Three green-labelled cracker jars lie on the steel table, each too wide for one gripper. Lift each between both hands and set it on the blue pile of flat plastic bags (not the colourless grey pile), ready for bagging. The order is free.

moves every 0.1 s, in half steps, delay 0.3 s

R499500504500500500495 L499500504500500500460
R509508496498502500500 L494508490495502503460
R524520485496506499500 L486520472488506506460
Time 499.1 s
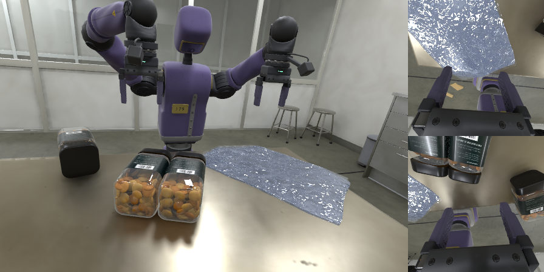C520 R465525375500600500404500472068e425488414 L546524397500600500404500473068e559488452

R540532470492512498500 L478534454482510508460
R554544461488518499500 L470544442475514513460
R561550457486522499500 L469546438470518514500
R564552455486522499500 L469544440468518513500
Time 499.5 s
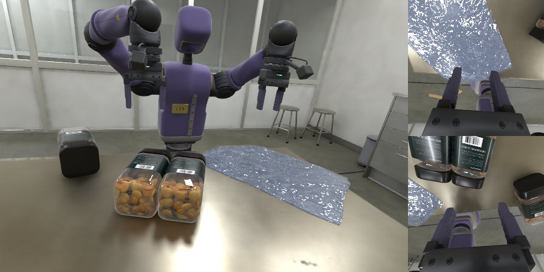C520 R470529371500600497403500477063e429490412 L544529391496600492403494477027e559490449

R562552455484524498500 L468540441468516515500
R562552455482524496500 L470536444468518515500
R552546463486520497500 L474528453473516512500e499532479
R537536474490516498500 L479518465479510510500e494522482
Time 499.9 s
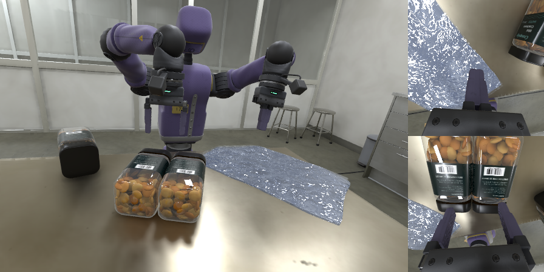C520 R482540362499599489400498492063e440493407 L538538378485596474402483491000e561495446

R522522486492508498500 L486508480486506507500
L493500494
hold
hold
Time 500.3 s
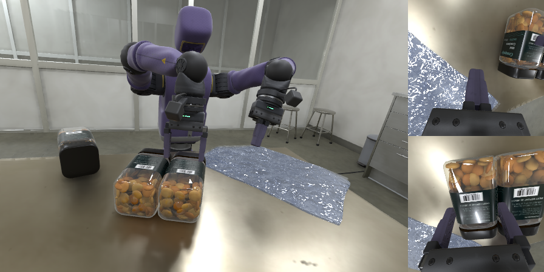C520 R493549354498598481400499506063e453501405 L533544368474588460404474504000e561501442

R497500503
hold
hold
L497498505
hold
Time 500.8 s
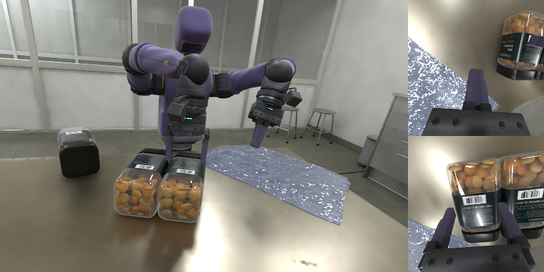C520 R493550353499598479400500506063e454502404 L533544368473587459404473505000e561502442

hold
R497502505
R495514505500502500500
R494526507e505510497
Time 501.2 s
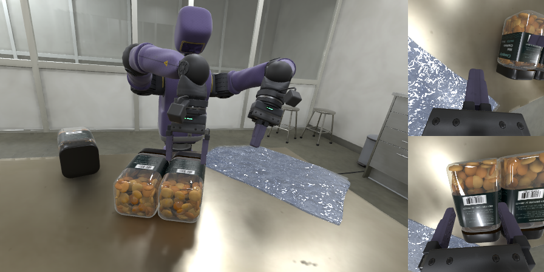C520 R493550353499598479400500506063e455502404 L533544368473587459404473505000e561502442

R497528505e505514497
R499522506e503520495
R505512507e509520496
R516512510e523522497
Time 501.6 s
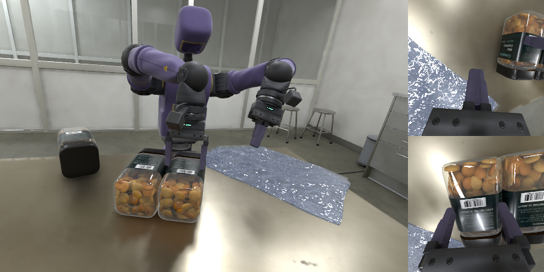C520 R493554353498598479400500507063e454502404 L533544368473587459404473505000e561502442

R528512513500498500500
R538512515 L500500502
R544512514
R542512516502498500500
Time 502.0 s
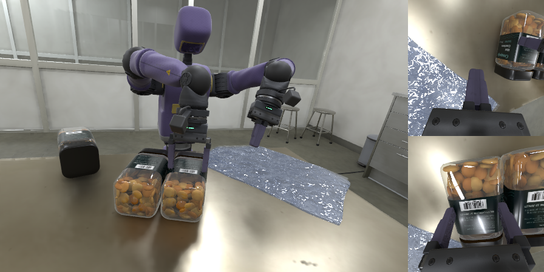C520 R495555354498598479400500507063e455504404 L532544368473587459404473505000e561502442

R532512513
R522510511 L498500502
R512496509500498500500 L491510494
R501482506500498498500 L483522484
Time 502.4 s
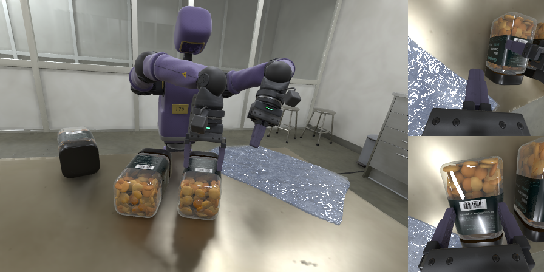C520 R504555357498598479400500506063e464507405 L532544368473587459404473505000e561502442

R482478508504500493500 L476534478
R462484512509498486460 L471544475
R445494514518496475460 L471552475
R439500517523498470460 L476554478
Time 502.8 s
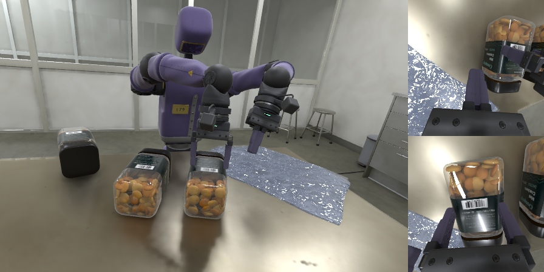C520 R506553357500598480400501505063e465506406 L531548365473587459404473505000e560504440

R445502514520498474460 L483546484
R458506513515498481460e454512494 L490532491
R477504509 L496516499
R492500506502500498500
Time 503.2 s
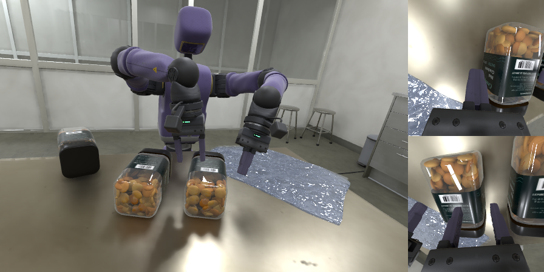C520 R493552359520598495402520505026e444505402 L525561358473587459404473505000e553512432

hold
hold
hold
hold
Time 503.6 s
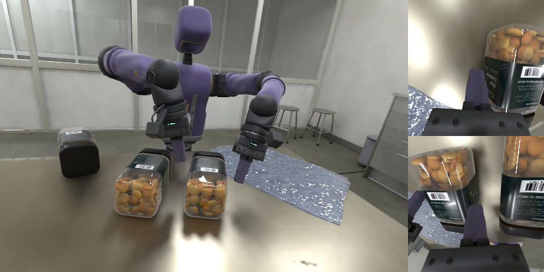C520 R491553360524597498403524505000e440505402 L524563358473587459404473505000e553513431

hold
hold
R498498508
L501498506
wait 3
R501520504 L493500505
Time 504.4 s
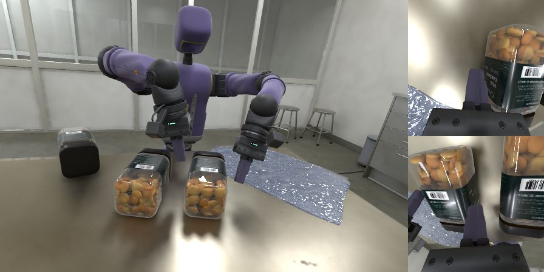C520 R491553361524597498403524505000e440505402 L524563358473587459404473505000e553513432

R502540502 L487500505
R500548502 L485500505
R501544504 L485498505
R507524504 L483498504
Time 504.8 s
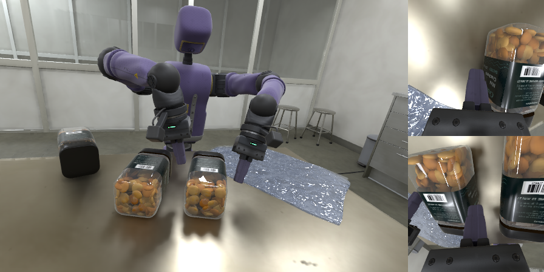C520 R491557360524597498403524505000e440507402 L523563358473587459404473505000e552513431

R514506503 L481498504
R514500503 L485498505
R509496504 L490496506
R509486504 L490486506500502500500e489494493
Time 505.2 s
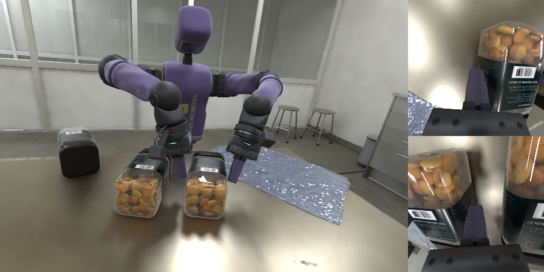C520 R493563360524597498403524505000e441510401 L519563358473587459404473505000e551512430

R507470504 L490472506
R505450505 L490450506
R505440507 L490440506
R506458508 L493458505
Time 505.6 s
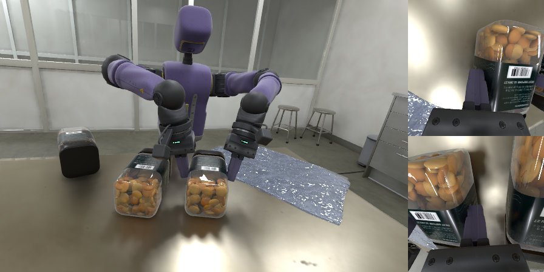C520 R493562360523597499403523505000e442510401 L519561358475588459403474505000e550511430

R507484506
R507496504501500496500
hold
L490498506
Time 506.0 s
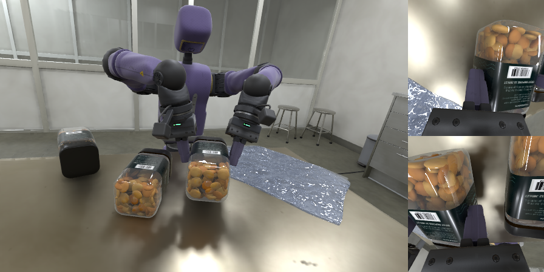C520 R493553360523597498403523505000e443506402 L519552358475588459403475505000e549506431

hold
hold
R525494516500500492500 L511496515
R549494528499500485500e516498502 L535494528
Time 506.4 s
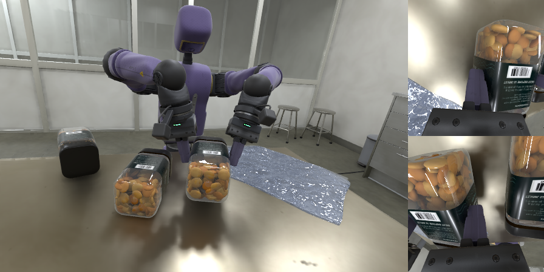C520 R493553360523597499403523506000e443506402 L519552358475588459403475505000e549506431

R575494542498500481500 L561492540e548500533
R595492550498500475500 L579494549e554500541
R601492554496500472500 L586494553e556506550
R601494554496500470500 L586494553e550512548
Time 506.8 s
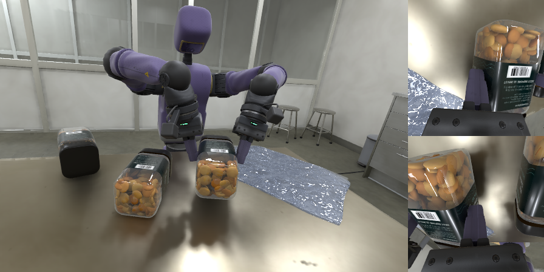C520 R500553363529596499404529506000e443505402 L525552361475588459403475505000e554506434

R601494554499498469500 L586496553e545518547
R601494554499498469500 L586496553e538518548
R601496554497500469500 L585496552e531514544
R601496554497500469500 L585498552e526516541
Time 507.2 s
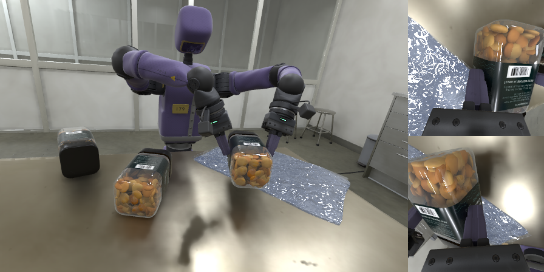C520 R521552374546589497411546506000e448504403 L546551372474587459404474505000e567506447

R599496553497500467500 L583500550e519516533
R599498553497500467500 L583500550
R599500553498500465500 L583500550500502502500
R599502553498500465500 L585504552
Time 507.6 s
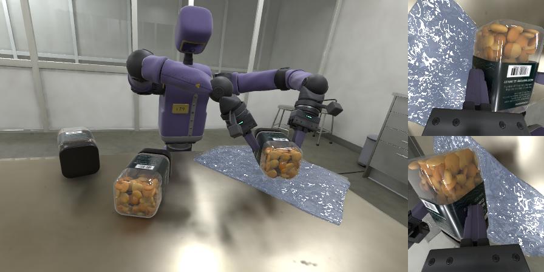C520 R542552385564577496423564505000e457505404 L567550383474587459404474505000e575509459

R596510555497500467500 L581514551502502500500
R589518551496500470500 L574524546
R561530539499500479500 L546536531
R530538523 L515544516
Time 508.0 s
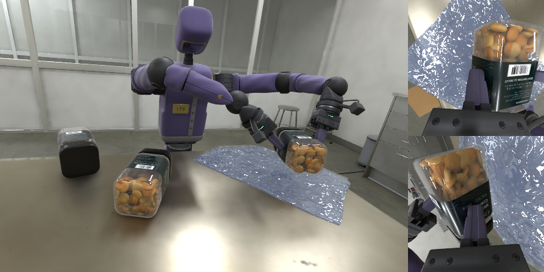C520 R566554397581558494442582504000e474510409 L591552396473587459404474506000e579514467

R509530512 L496534507
R500518510 L491518504
R493506513 L497506503
R485500511 L503500503
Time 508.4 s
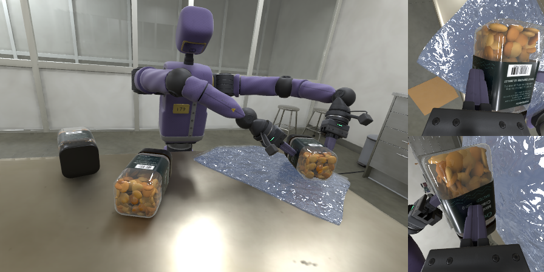C520 R574562401586551494449586504000e481515413 L599560400474587459404474506000e580517467

R486498509 L503500503
hold
hold
hold
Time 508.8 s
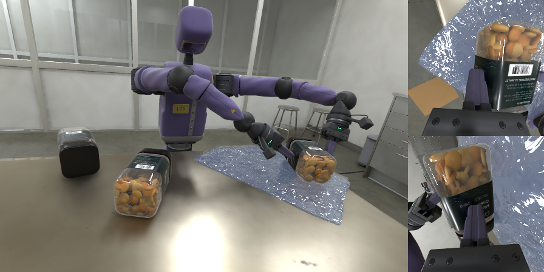C520 R573563402586550494450587504000e483513415 L600561400473587459404473506000e579518465

hold
R492494506 L495492503
R492480508498500500500e495498497 L495478503498500500500e494498488
R492466508e491490494 L495464505e494500488
R494460509e488494491 L494460507e493498486
R494466509e488500491 L495466505e489490483
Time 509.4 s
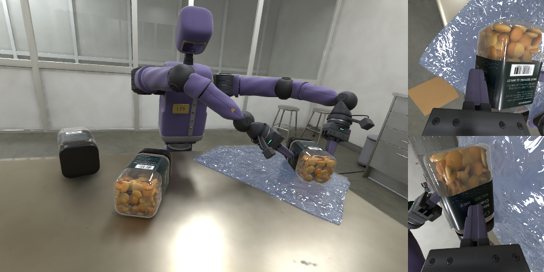C520 R573563402586550494450586504000e483512415 L600561400473587459404473506000e579518465

R492466508e486506491 L493466503e490484481
R492462508e484510490 L493462503e488478481
R492458506e483518494 L493458503e486474478
R492460506e488526499 L495458503e485472476
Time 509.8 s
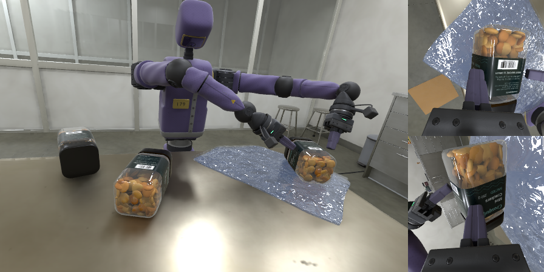C520 R573554402586550494450586503000e480509414 L600552400473587459404473507000e578515464

R492468506e492534508 L495468503e485474476
R495482505e500542516 L493482503e485484478
Re505538515 L493494505e490500481
R495500503 Le495504487
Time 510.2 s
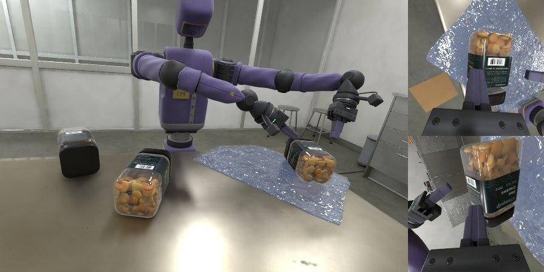C520 R573545402586550494450586503000e476513413 L601543400473587459404473507000e576509461

hold
hold
hold
R468496495501500504500 L469498493
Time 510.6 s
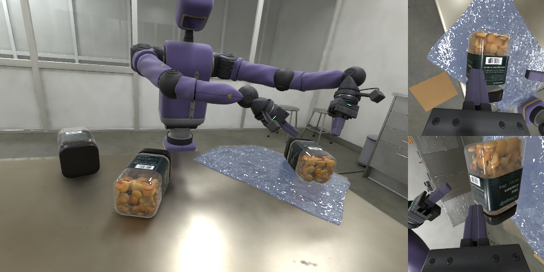C520 R573545402586550494450586503000e476517415 L601543400473587459404473507000e575510460

R438498484502500509500 L438502482500500502500
R408502473501500513500 L408504471497498503500
R389504464500500516500 L391504465495498503500
R381504463501500521500e414484470 L384506461495500505500e493522494
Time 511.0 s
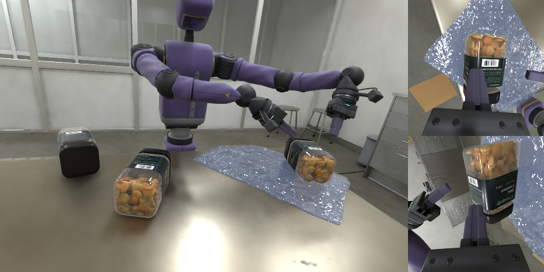C520 R567545400585553494447585504000e470517411 L595543397472587459404473507000e575513462

R381504463503498521500e419478477 L382506461496500507500e488518481
R382502461503498523500 L384506461496498507500e482520469
R382502461503500523500 L384506459494498507500
R382502461503500523500 L382504459494498507500
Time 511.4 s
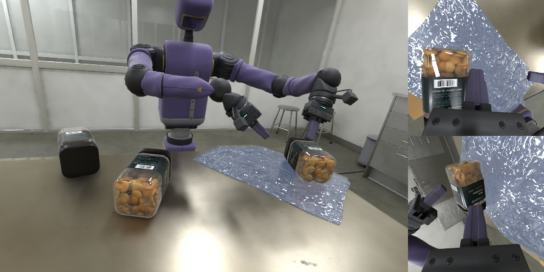C520 R545546392578563494437578504000e455515405 L573545389471585456405471506000e575517464

R382502461502500525500 L382504459495498505500
R382504461502500525500 L384506459495500505500
R382504461502500525500 L384506459494500507500
R380504460502500527500e457478511 L384504459494498507500
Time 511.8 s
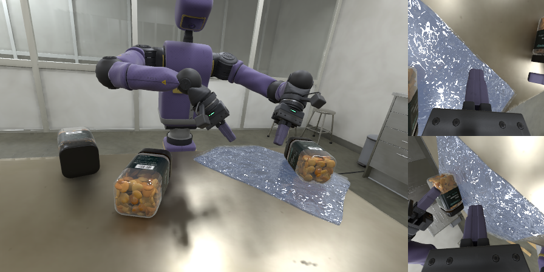C520 R516547381564577495423564506000e433511404 L545547378468582453406467505000e569523454

R380504460502500527500 L384504459494498507500
R382506461502500527500 L384506459495498505500
R380508460502500527500 L384506459493498505500
R381510463502500527500 L386506460492498506500
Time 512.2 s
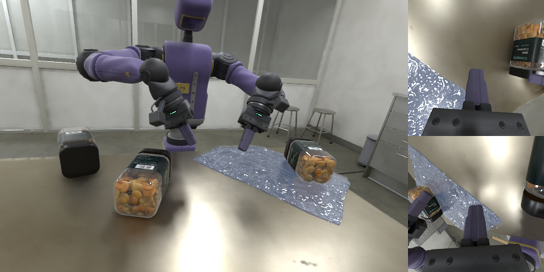C520 R493548372550586496414550506000e424508406 L523548369466579450407463506000e561525446

R387512464502500527500 L392504463494498507500
R408512471501500521500 L412502472495498505500
R435510481501500515500 L437502481
R467506492 L467500492
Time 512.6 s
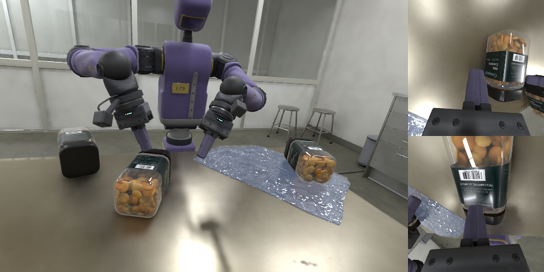C520 R464550362530595498405530507000e416506409 L495550358463576446409459506000e539526432

hold
hold
hold
R504520501 L501522504e496502501
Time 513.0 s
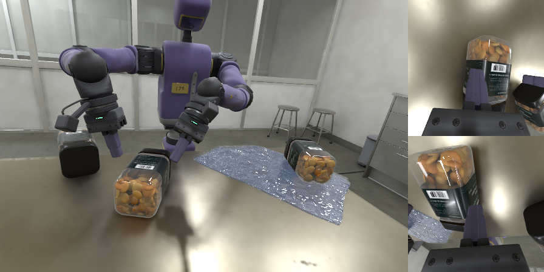C520 R455552359525597498403525507000e415506409 L486551355462575445409458506000e532525430

R506540499 L501546504
R504548501 L503552503
R503544505 L501548504
R509524504 L492528506
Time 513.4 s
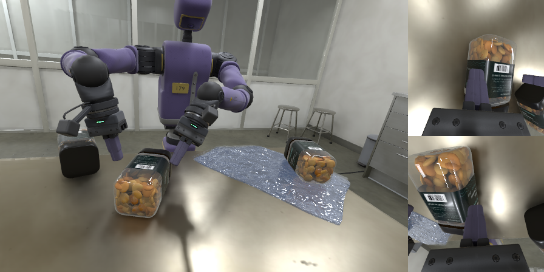C520 R456557358524597498403524507000e417508409 L486556355462574445409458506000e532527431

R516506504 L486506507
R516498504 L486498507
R512494503e516494493 L490496506
R510484502 L492484506
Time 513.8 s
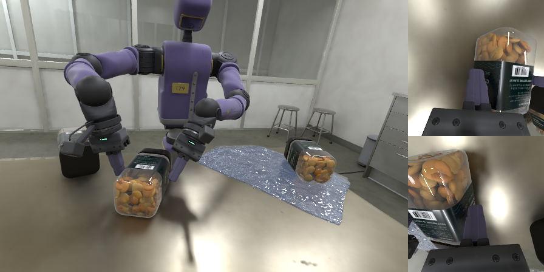C520 R457563358524597498403524507000e418511409 L485563355462574445409458506000e530529431

R509470504 L494470507
R509450506 L494448507
R507438506 L494436507
R507456506 L494456507
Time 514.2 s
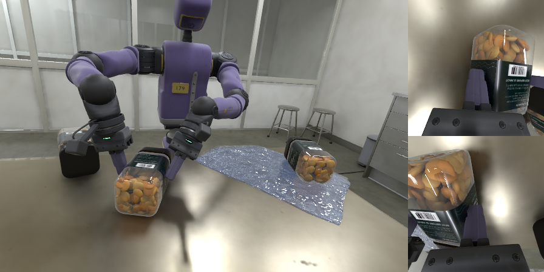C520 R458561358523597498403523507000e419509408 L484561355463575445409459505000e529528431

L493482505
hold
R507496504
hold
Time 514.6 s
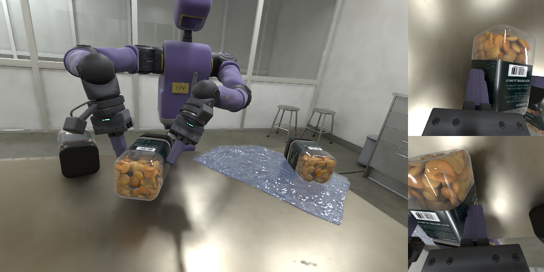C520 R458552358523597498403523507000e418506408 L484552355463575445409459505000e530525430

R511496507 L498494508
R526494514 L515494516500502502500
R546494525 L533492528502504500500
R571492539501500496500 L557492540507504497500
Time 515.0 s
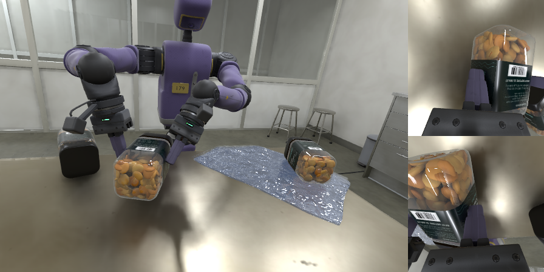C520 R458552358523597498403523507000e418506408 L484552355463575445409459505000e530525430

R587492549499500494500 L573492547509504496500e565500523
R595492552e531496489 L581492551509506496500
R595492552501498494500e540494487 L581494551509506496500
R595492552501498494500 L581496551509506496500
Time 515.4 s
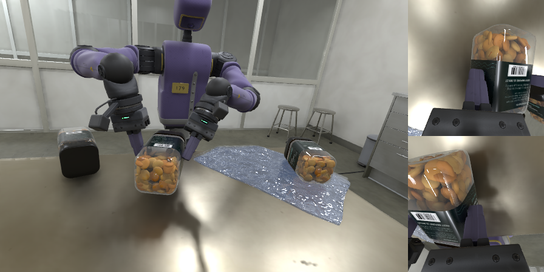C520 R471552365524597498403524507000e420506407 L497551362465578448408462505000e543527434

R595494552499500494500 L581496551510506494500
R595494552499500494500 L583494552512504494500
R595494552499500494500 L582496554511504496500
R593496550499498494500 L581498551511506496500
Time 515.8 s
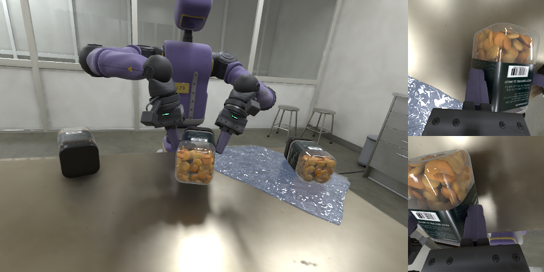C520 R488551374526597498404526507000e426505405 L514551372467582454406466506000e554526441

R593496552499498494500e573498496 L581498551512506494500
R593496552500500492500e574498500 L579498551512504494500
R593496552e579502506 L579498551513504495500
R593500550499500494500e581506512 L579502551515506495500
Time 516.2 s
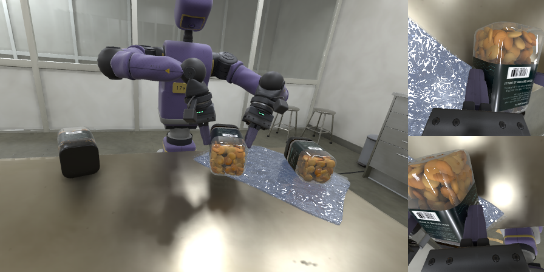C520 R511551386528596498404528507000e443505403 L536550384470588463405470506000e568524454

R593502550498500491500e582508519 L579504551513506495500
R589510549e583512525 L575512550513504497500
R582520545499500494500e575518531 L567522546511504498500
R556532531499500494500e558524525 L544534533506504499500
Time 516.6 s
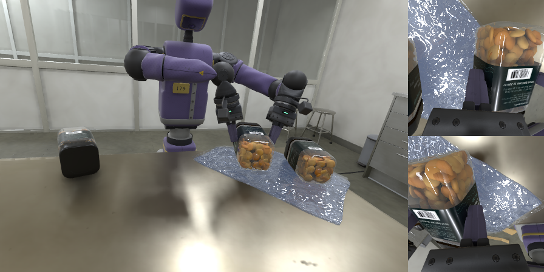C520 R528552396530595498405530507000e455505404 L554551394473592472404474506000e573521461

R529538517 L516540518
R511530507 L498532508502500500500
R503516505 L493518505
R493506505 L497508503
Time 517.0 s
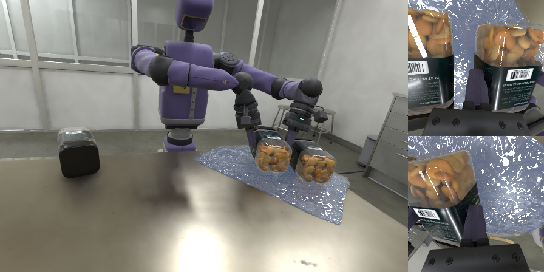C520 R542558404532595498406532507000e470508410 L568558402475594477403475507000e576520468

R487500505 L505500503
R487498503 L506498501
hold
hold
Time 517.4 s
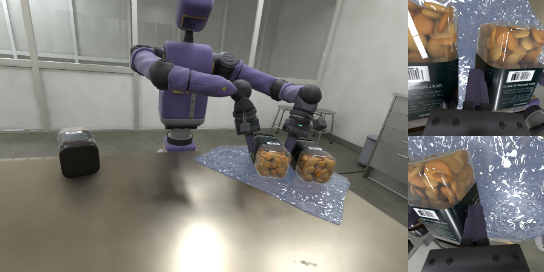C520 R542562404533594497406533507000e470511410 L569562402475594478403476506000e576521469

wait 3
R496498499 L496496499
hold
R496498501
hold
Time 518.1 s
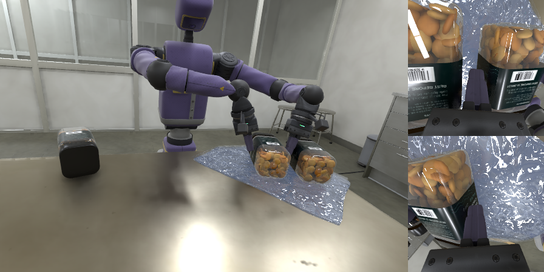C520 R541562404534594497406534507000e469511409 L570561402474594478403475507000e576521469

hold
R485472503 L497472505
R469446501500498500500 L490444508
R444446495498486502500 L461430510502500502500
R424456493495472503540 L428428508501498506500
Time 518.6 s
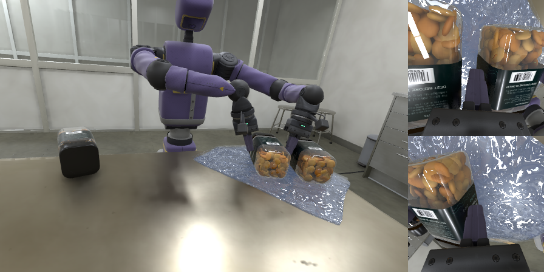C520 R541561404534594497406534507000e467509408 L569561402474594478403475507000e576520469

R417466493495460503540e434480483 L405442505502496517500
R420478492493452505540 L388462503504492528500
R418486492490448506540 L382480504505492530500
R412488492492446508540 L378488503504492530500e485516474
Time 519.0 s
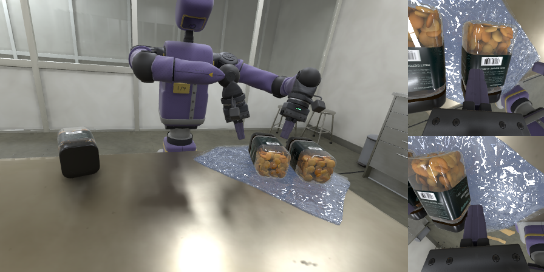C520 R530551403533594499406533496000e458505405 L562547403473594478404474506000e577518468

R406490491492448506529 L379492501504492530500
R402492490492448506500 L379496501504492530500
R398494489492448506500 L379500501504492528500
R394496488490446506500 L379502501504494526500
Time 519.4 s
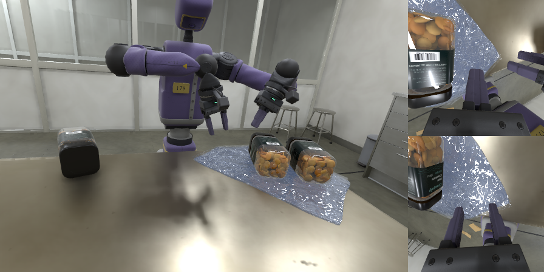C520 R512547400529596505414528458043e442503403 L537542403456587478411455499000e574520464

R390500487490446508500 L379504501502494525500
R386500486492448508500e427498531 L381506501502492525500
R384500486492448506500e432496536 L383508502503494523500
R382500485492446506500e435500541 L381510501503494523500
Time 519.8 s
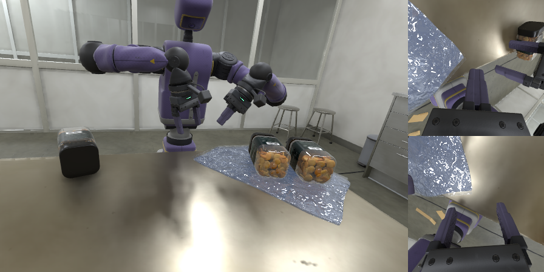C520 R490546397523597508436521426058e424503406 L510542402441578478422438492000e568526456

R378504485490446508500e438502545 L383510502501494523500
R376504484490448508500e441502550 L385510502501494521500
R376504484490448508500 L385512500503492521500
R376506484490448508500 L385514502503492523500
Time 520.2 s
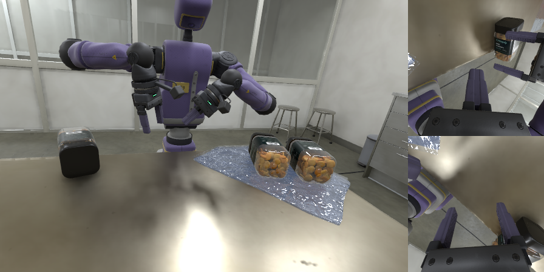C520 R461546393514599509475513404058e403503417 L481544402429566475436425486000e553536446

R376508484492450506500 L387514503501494521500
R376510484492450506500 L388514503501494521500
R376512484490450508500 L388516503501494521500
R382512485490452508500 L393518502501494521500
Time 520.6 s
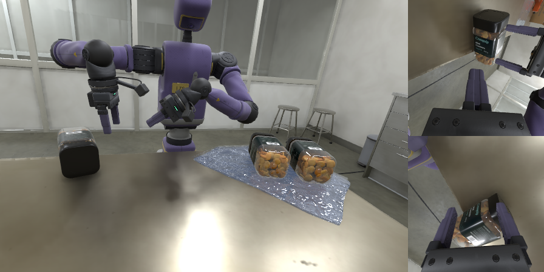C520 R434548388507600506514505401058e393504429 L455547401421554473449416481000e535543441

R404510488492462506500 L413516503500494516500
R432508493495478505500 L439512505500496510500
R466504498497490503500 L470506505
R490500500 L493500505
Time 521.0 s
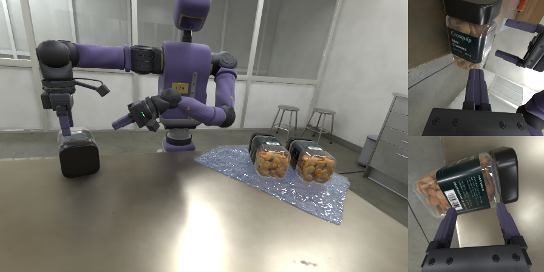C520 R410550384502600502545501411058e389504436 L433551400415544471461410478000e520547443

hold
R502498502
hold
hold
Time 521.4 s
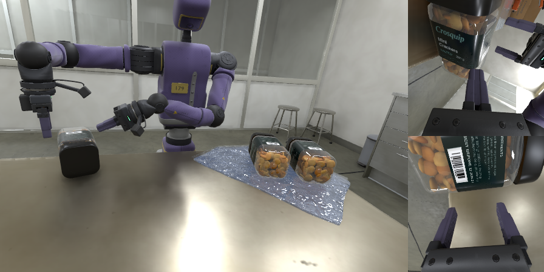C520 R401552383500600500554500416058e388504438 L425553401414540469465409478000e513547444

R503498503 L503500503
R507498504
L503498505
hold
hold
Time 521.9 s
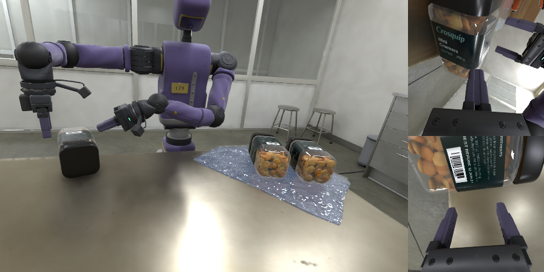C520 R401552383500600500554500416058e388504438 L425553401414540469465409478000e513547444

R502514502 L500512500e499494496
R502530502 L498524498e498496498
R502542502 L500534500e497502503
R502548502 L502538502e496506507
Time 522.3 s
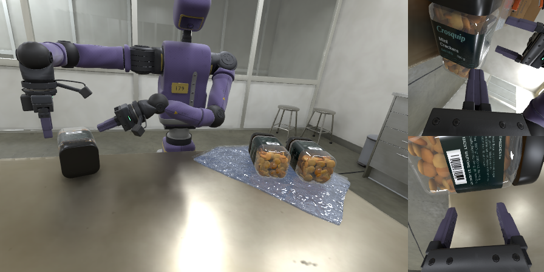C520 R401552383500600500554500416058e388504438 L425553401414540469465409478000e513547444

R502542502 L502536502e497504505
R503534505 L502530502e496500501
R508518508 L496516499
R514502511 L489502495
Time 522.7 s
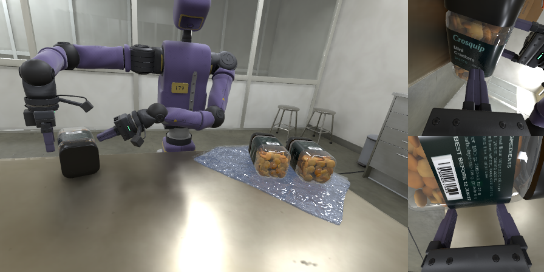C520 R401563383500600500554500416058e388505437 L425561400414540469466409478000e513548445

R514498511 L489496495
R512496509500498500500 L492496498
R513486507 L494484499
R511472507 L494468499
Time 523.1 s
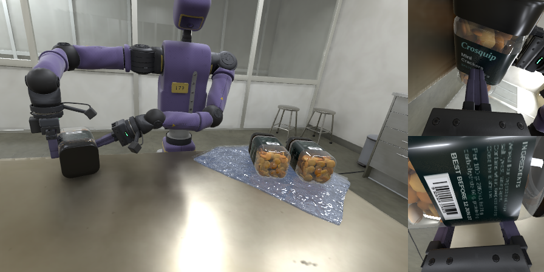C520 R403566384500600500554500416058e388506437 L423565399414540469465409478000e511548445

R508452508 L492448500
R508440508 L491438502
R511458507 L491456502
R511484507 L492482500500500502500
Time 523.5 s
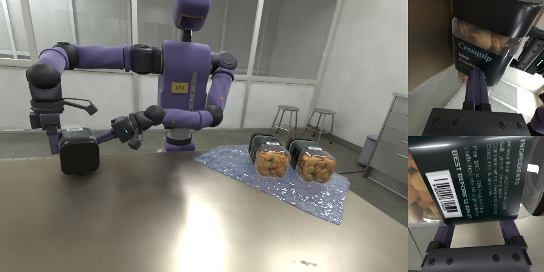C520 R403560384499600499555500416058e388505439 L423559398414541469465409477000e511547444

hold
hold
R532494511500502498500 L516494504500502498500
R556494515502504498500 L542492505504504493500
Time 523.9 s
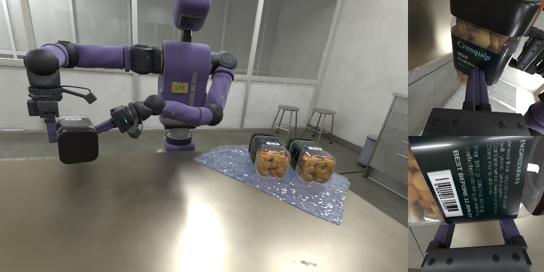C520 R403555384499600499555500416058e387504439 L423554399414541469465409477000e511546443

R582492519503506497500 L570490506507508487500
R602492521501508496500 L591492506510510484500e570480479
R610492523501510496500 L599492508510510482500
R609492525503510497500e528498451 L599492508509508479500
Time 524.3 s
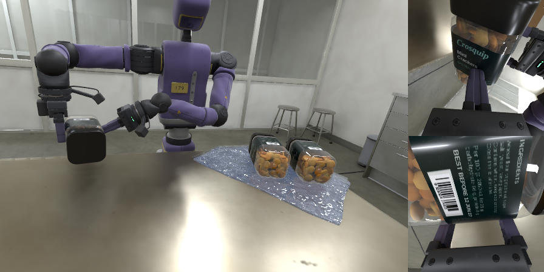C520 R410555385498600499552500415058e388505438 L431553400416546472460412475000e515546443

R607494524503508497500 L599494506507508477500
R607494524503508497500 L599494506505508477500
R611494527503510497500 L601494505503506476500
R611494527500510498500 L601496505502506474500
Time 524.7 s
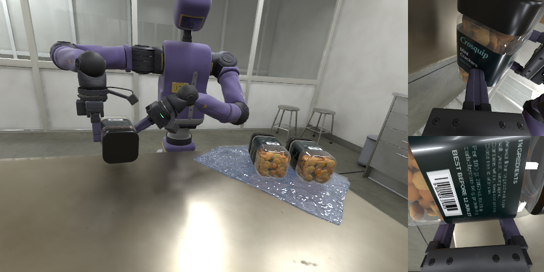C520 R435554390499600499543500410059e394505428 L457552402423562483443423472000e537540441

R611496527500510498500e567500439 L601496505498506473500
R613496528501512496500e579500442 L602496503496506472500
R615496528501512496500e588500446 L602496503494506472500
R615496528501512496500 L602496503492506473500
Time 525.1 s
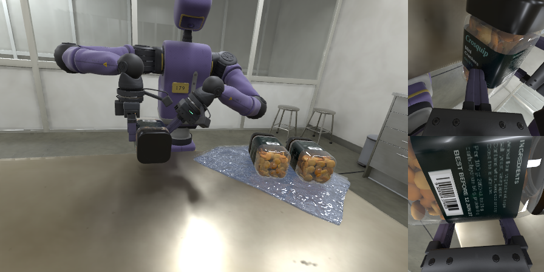C520 R458554394498600499532500405059e406505415 L482551404437577488427436474000e552534443

R612496530501512496500 L600496502488508473500
R612498530503514495500 L600498502486510472500
R612502530501516496500 L596500501483510474500
R608504531501518496500 L594502501481514475500
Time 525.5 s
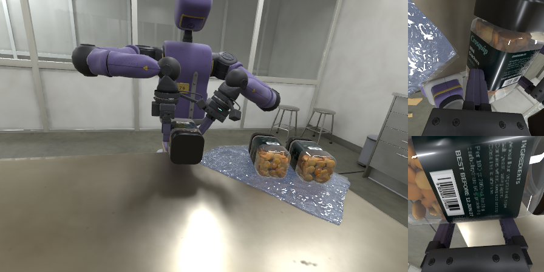C520 R481554398498600499519499402059e426505405 L506551405455588488413453481000e564527450

R604510532501520496500 L588508502481518477500
R594518530499520496500 L576518499482520481500
R565530521499512496500e563514510 L548532499488514491500
R536540512 L520540501
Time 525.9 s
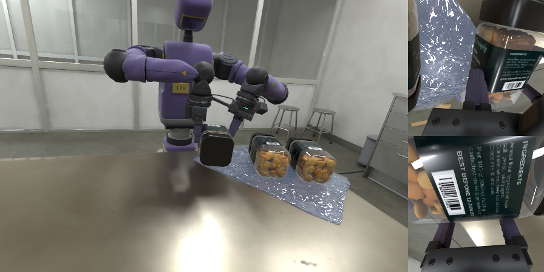C520 R501555403498600500504500400059e443507403 L526552405470594482405469494000e570523457

R517532508 L500532500
R507516506 L494518501
R499508506 L498510502
R492506506 L506510501
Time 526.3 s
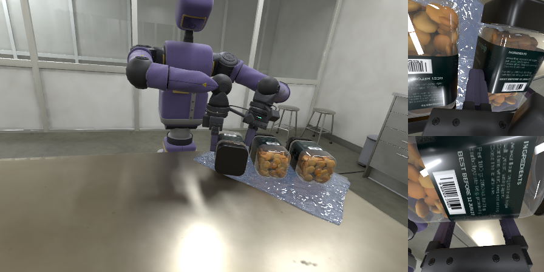C520 R512563406499600500494500400059e456511405 L538560405476594477403476503000e574523466

R493502505 L506504499500500500500
L502498502
hold
R496498501
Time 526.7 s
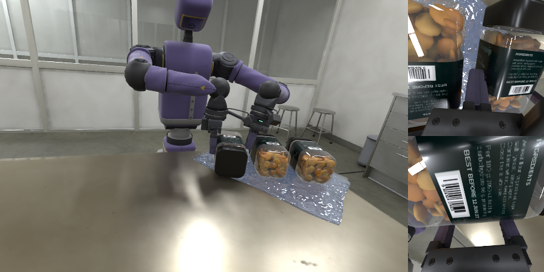C520 R511565407500600500496500400058e455512405 L539561405475594477403475503000e574524466

hold
hold
R496498501
R494500501 L496498501
hold
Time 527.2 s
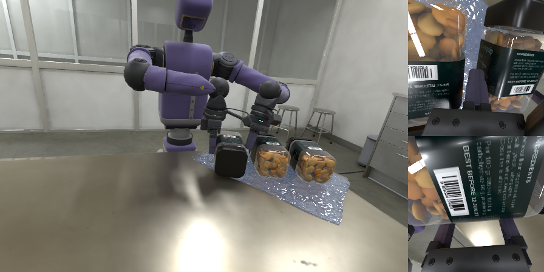C520 R511564407500600500496500400058e455512404 L539561405475594477403475503000e574524467

R496498501 L496498501
hold
hold
R498478502 L501478504
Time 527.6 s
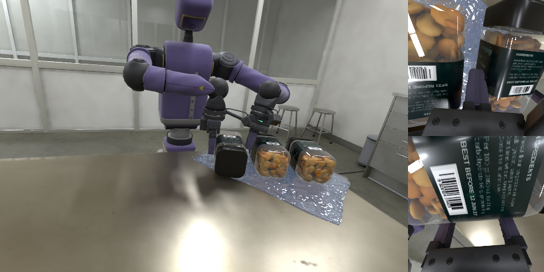C520 R510565406500600500496500400058e454512404 L539561405475594477403475503000e574524466

R495454503 L504452509
R488434508 L507432516
R481422510 L511420525500500500540e511462505
R470420516 L515418534500500500540
R461428520 L515424542500500500540
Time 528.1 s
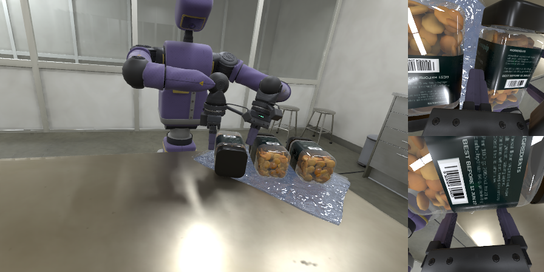C520 R510560406500600500496500400058e454509404 L539556406475594477403475503000e575522467

R461446520 L513442540502500500540
R466466515 L511462533502500500533
R480484508 L504480517
L499494506
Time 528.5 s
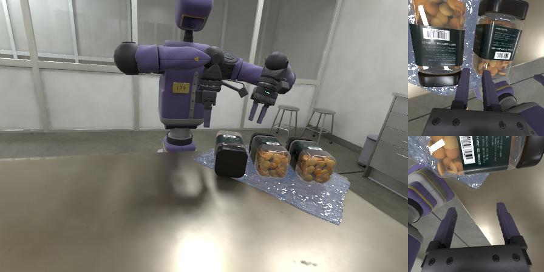C520 R504543409500600499496499400058e448501403 L543539413475594477403475503025e578513471

hold
R497500503
hold
hold
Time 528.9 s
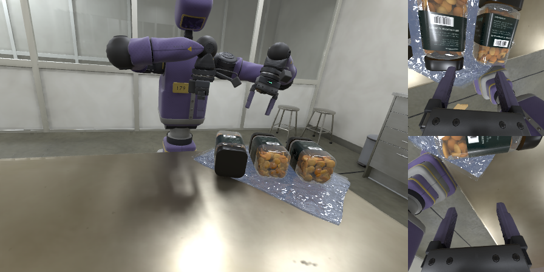C520 R500538411500600500496500400058e445499403 L544534417475594477403475503058e579511474

hold
hold
hold
hold
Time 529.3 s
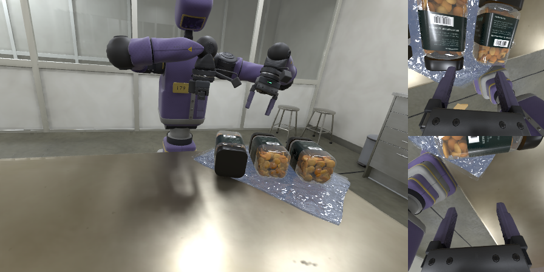C520 R500538411500600500496500400058e445499403 L544534417475594477403475503058e579511474

hold
hold
hold
hold
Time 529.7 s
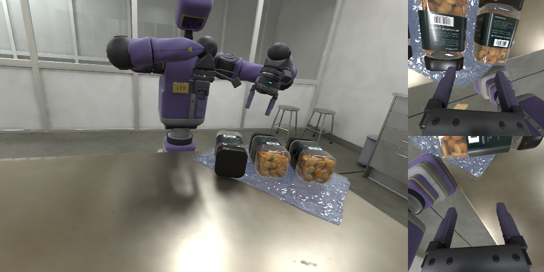C520 R500538411500600500496500400058e445499403 L544534417475594477403475503058e579511474

hold
hold
hold
hold
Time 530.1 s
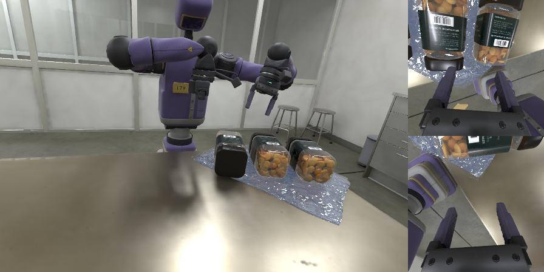C520 R500538411500600500496500400058e445499403 L544534417475594477403475503058e579511474

done
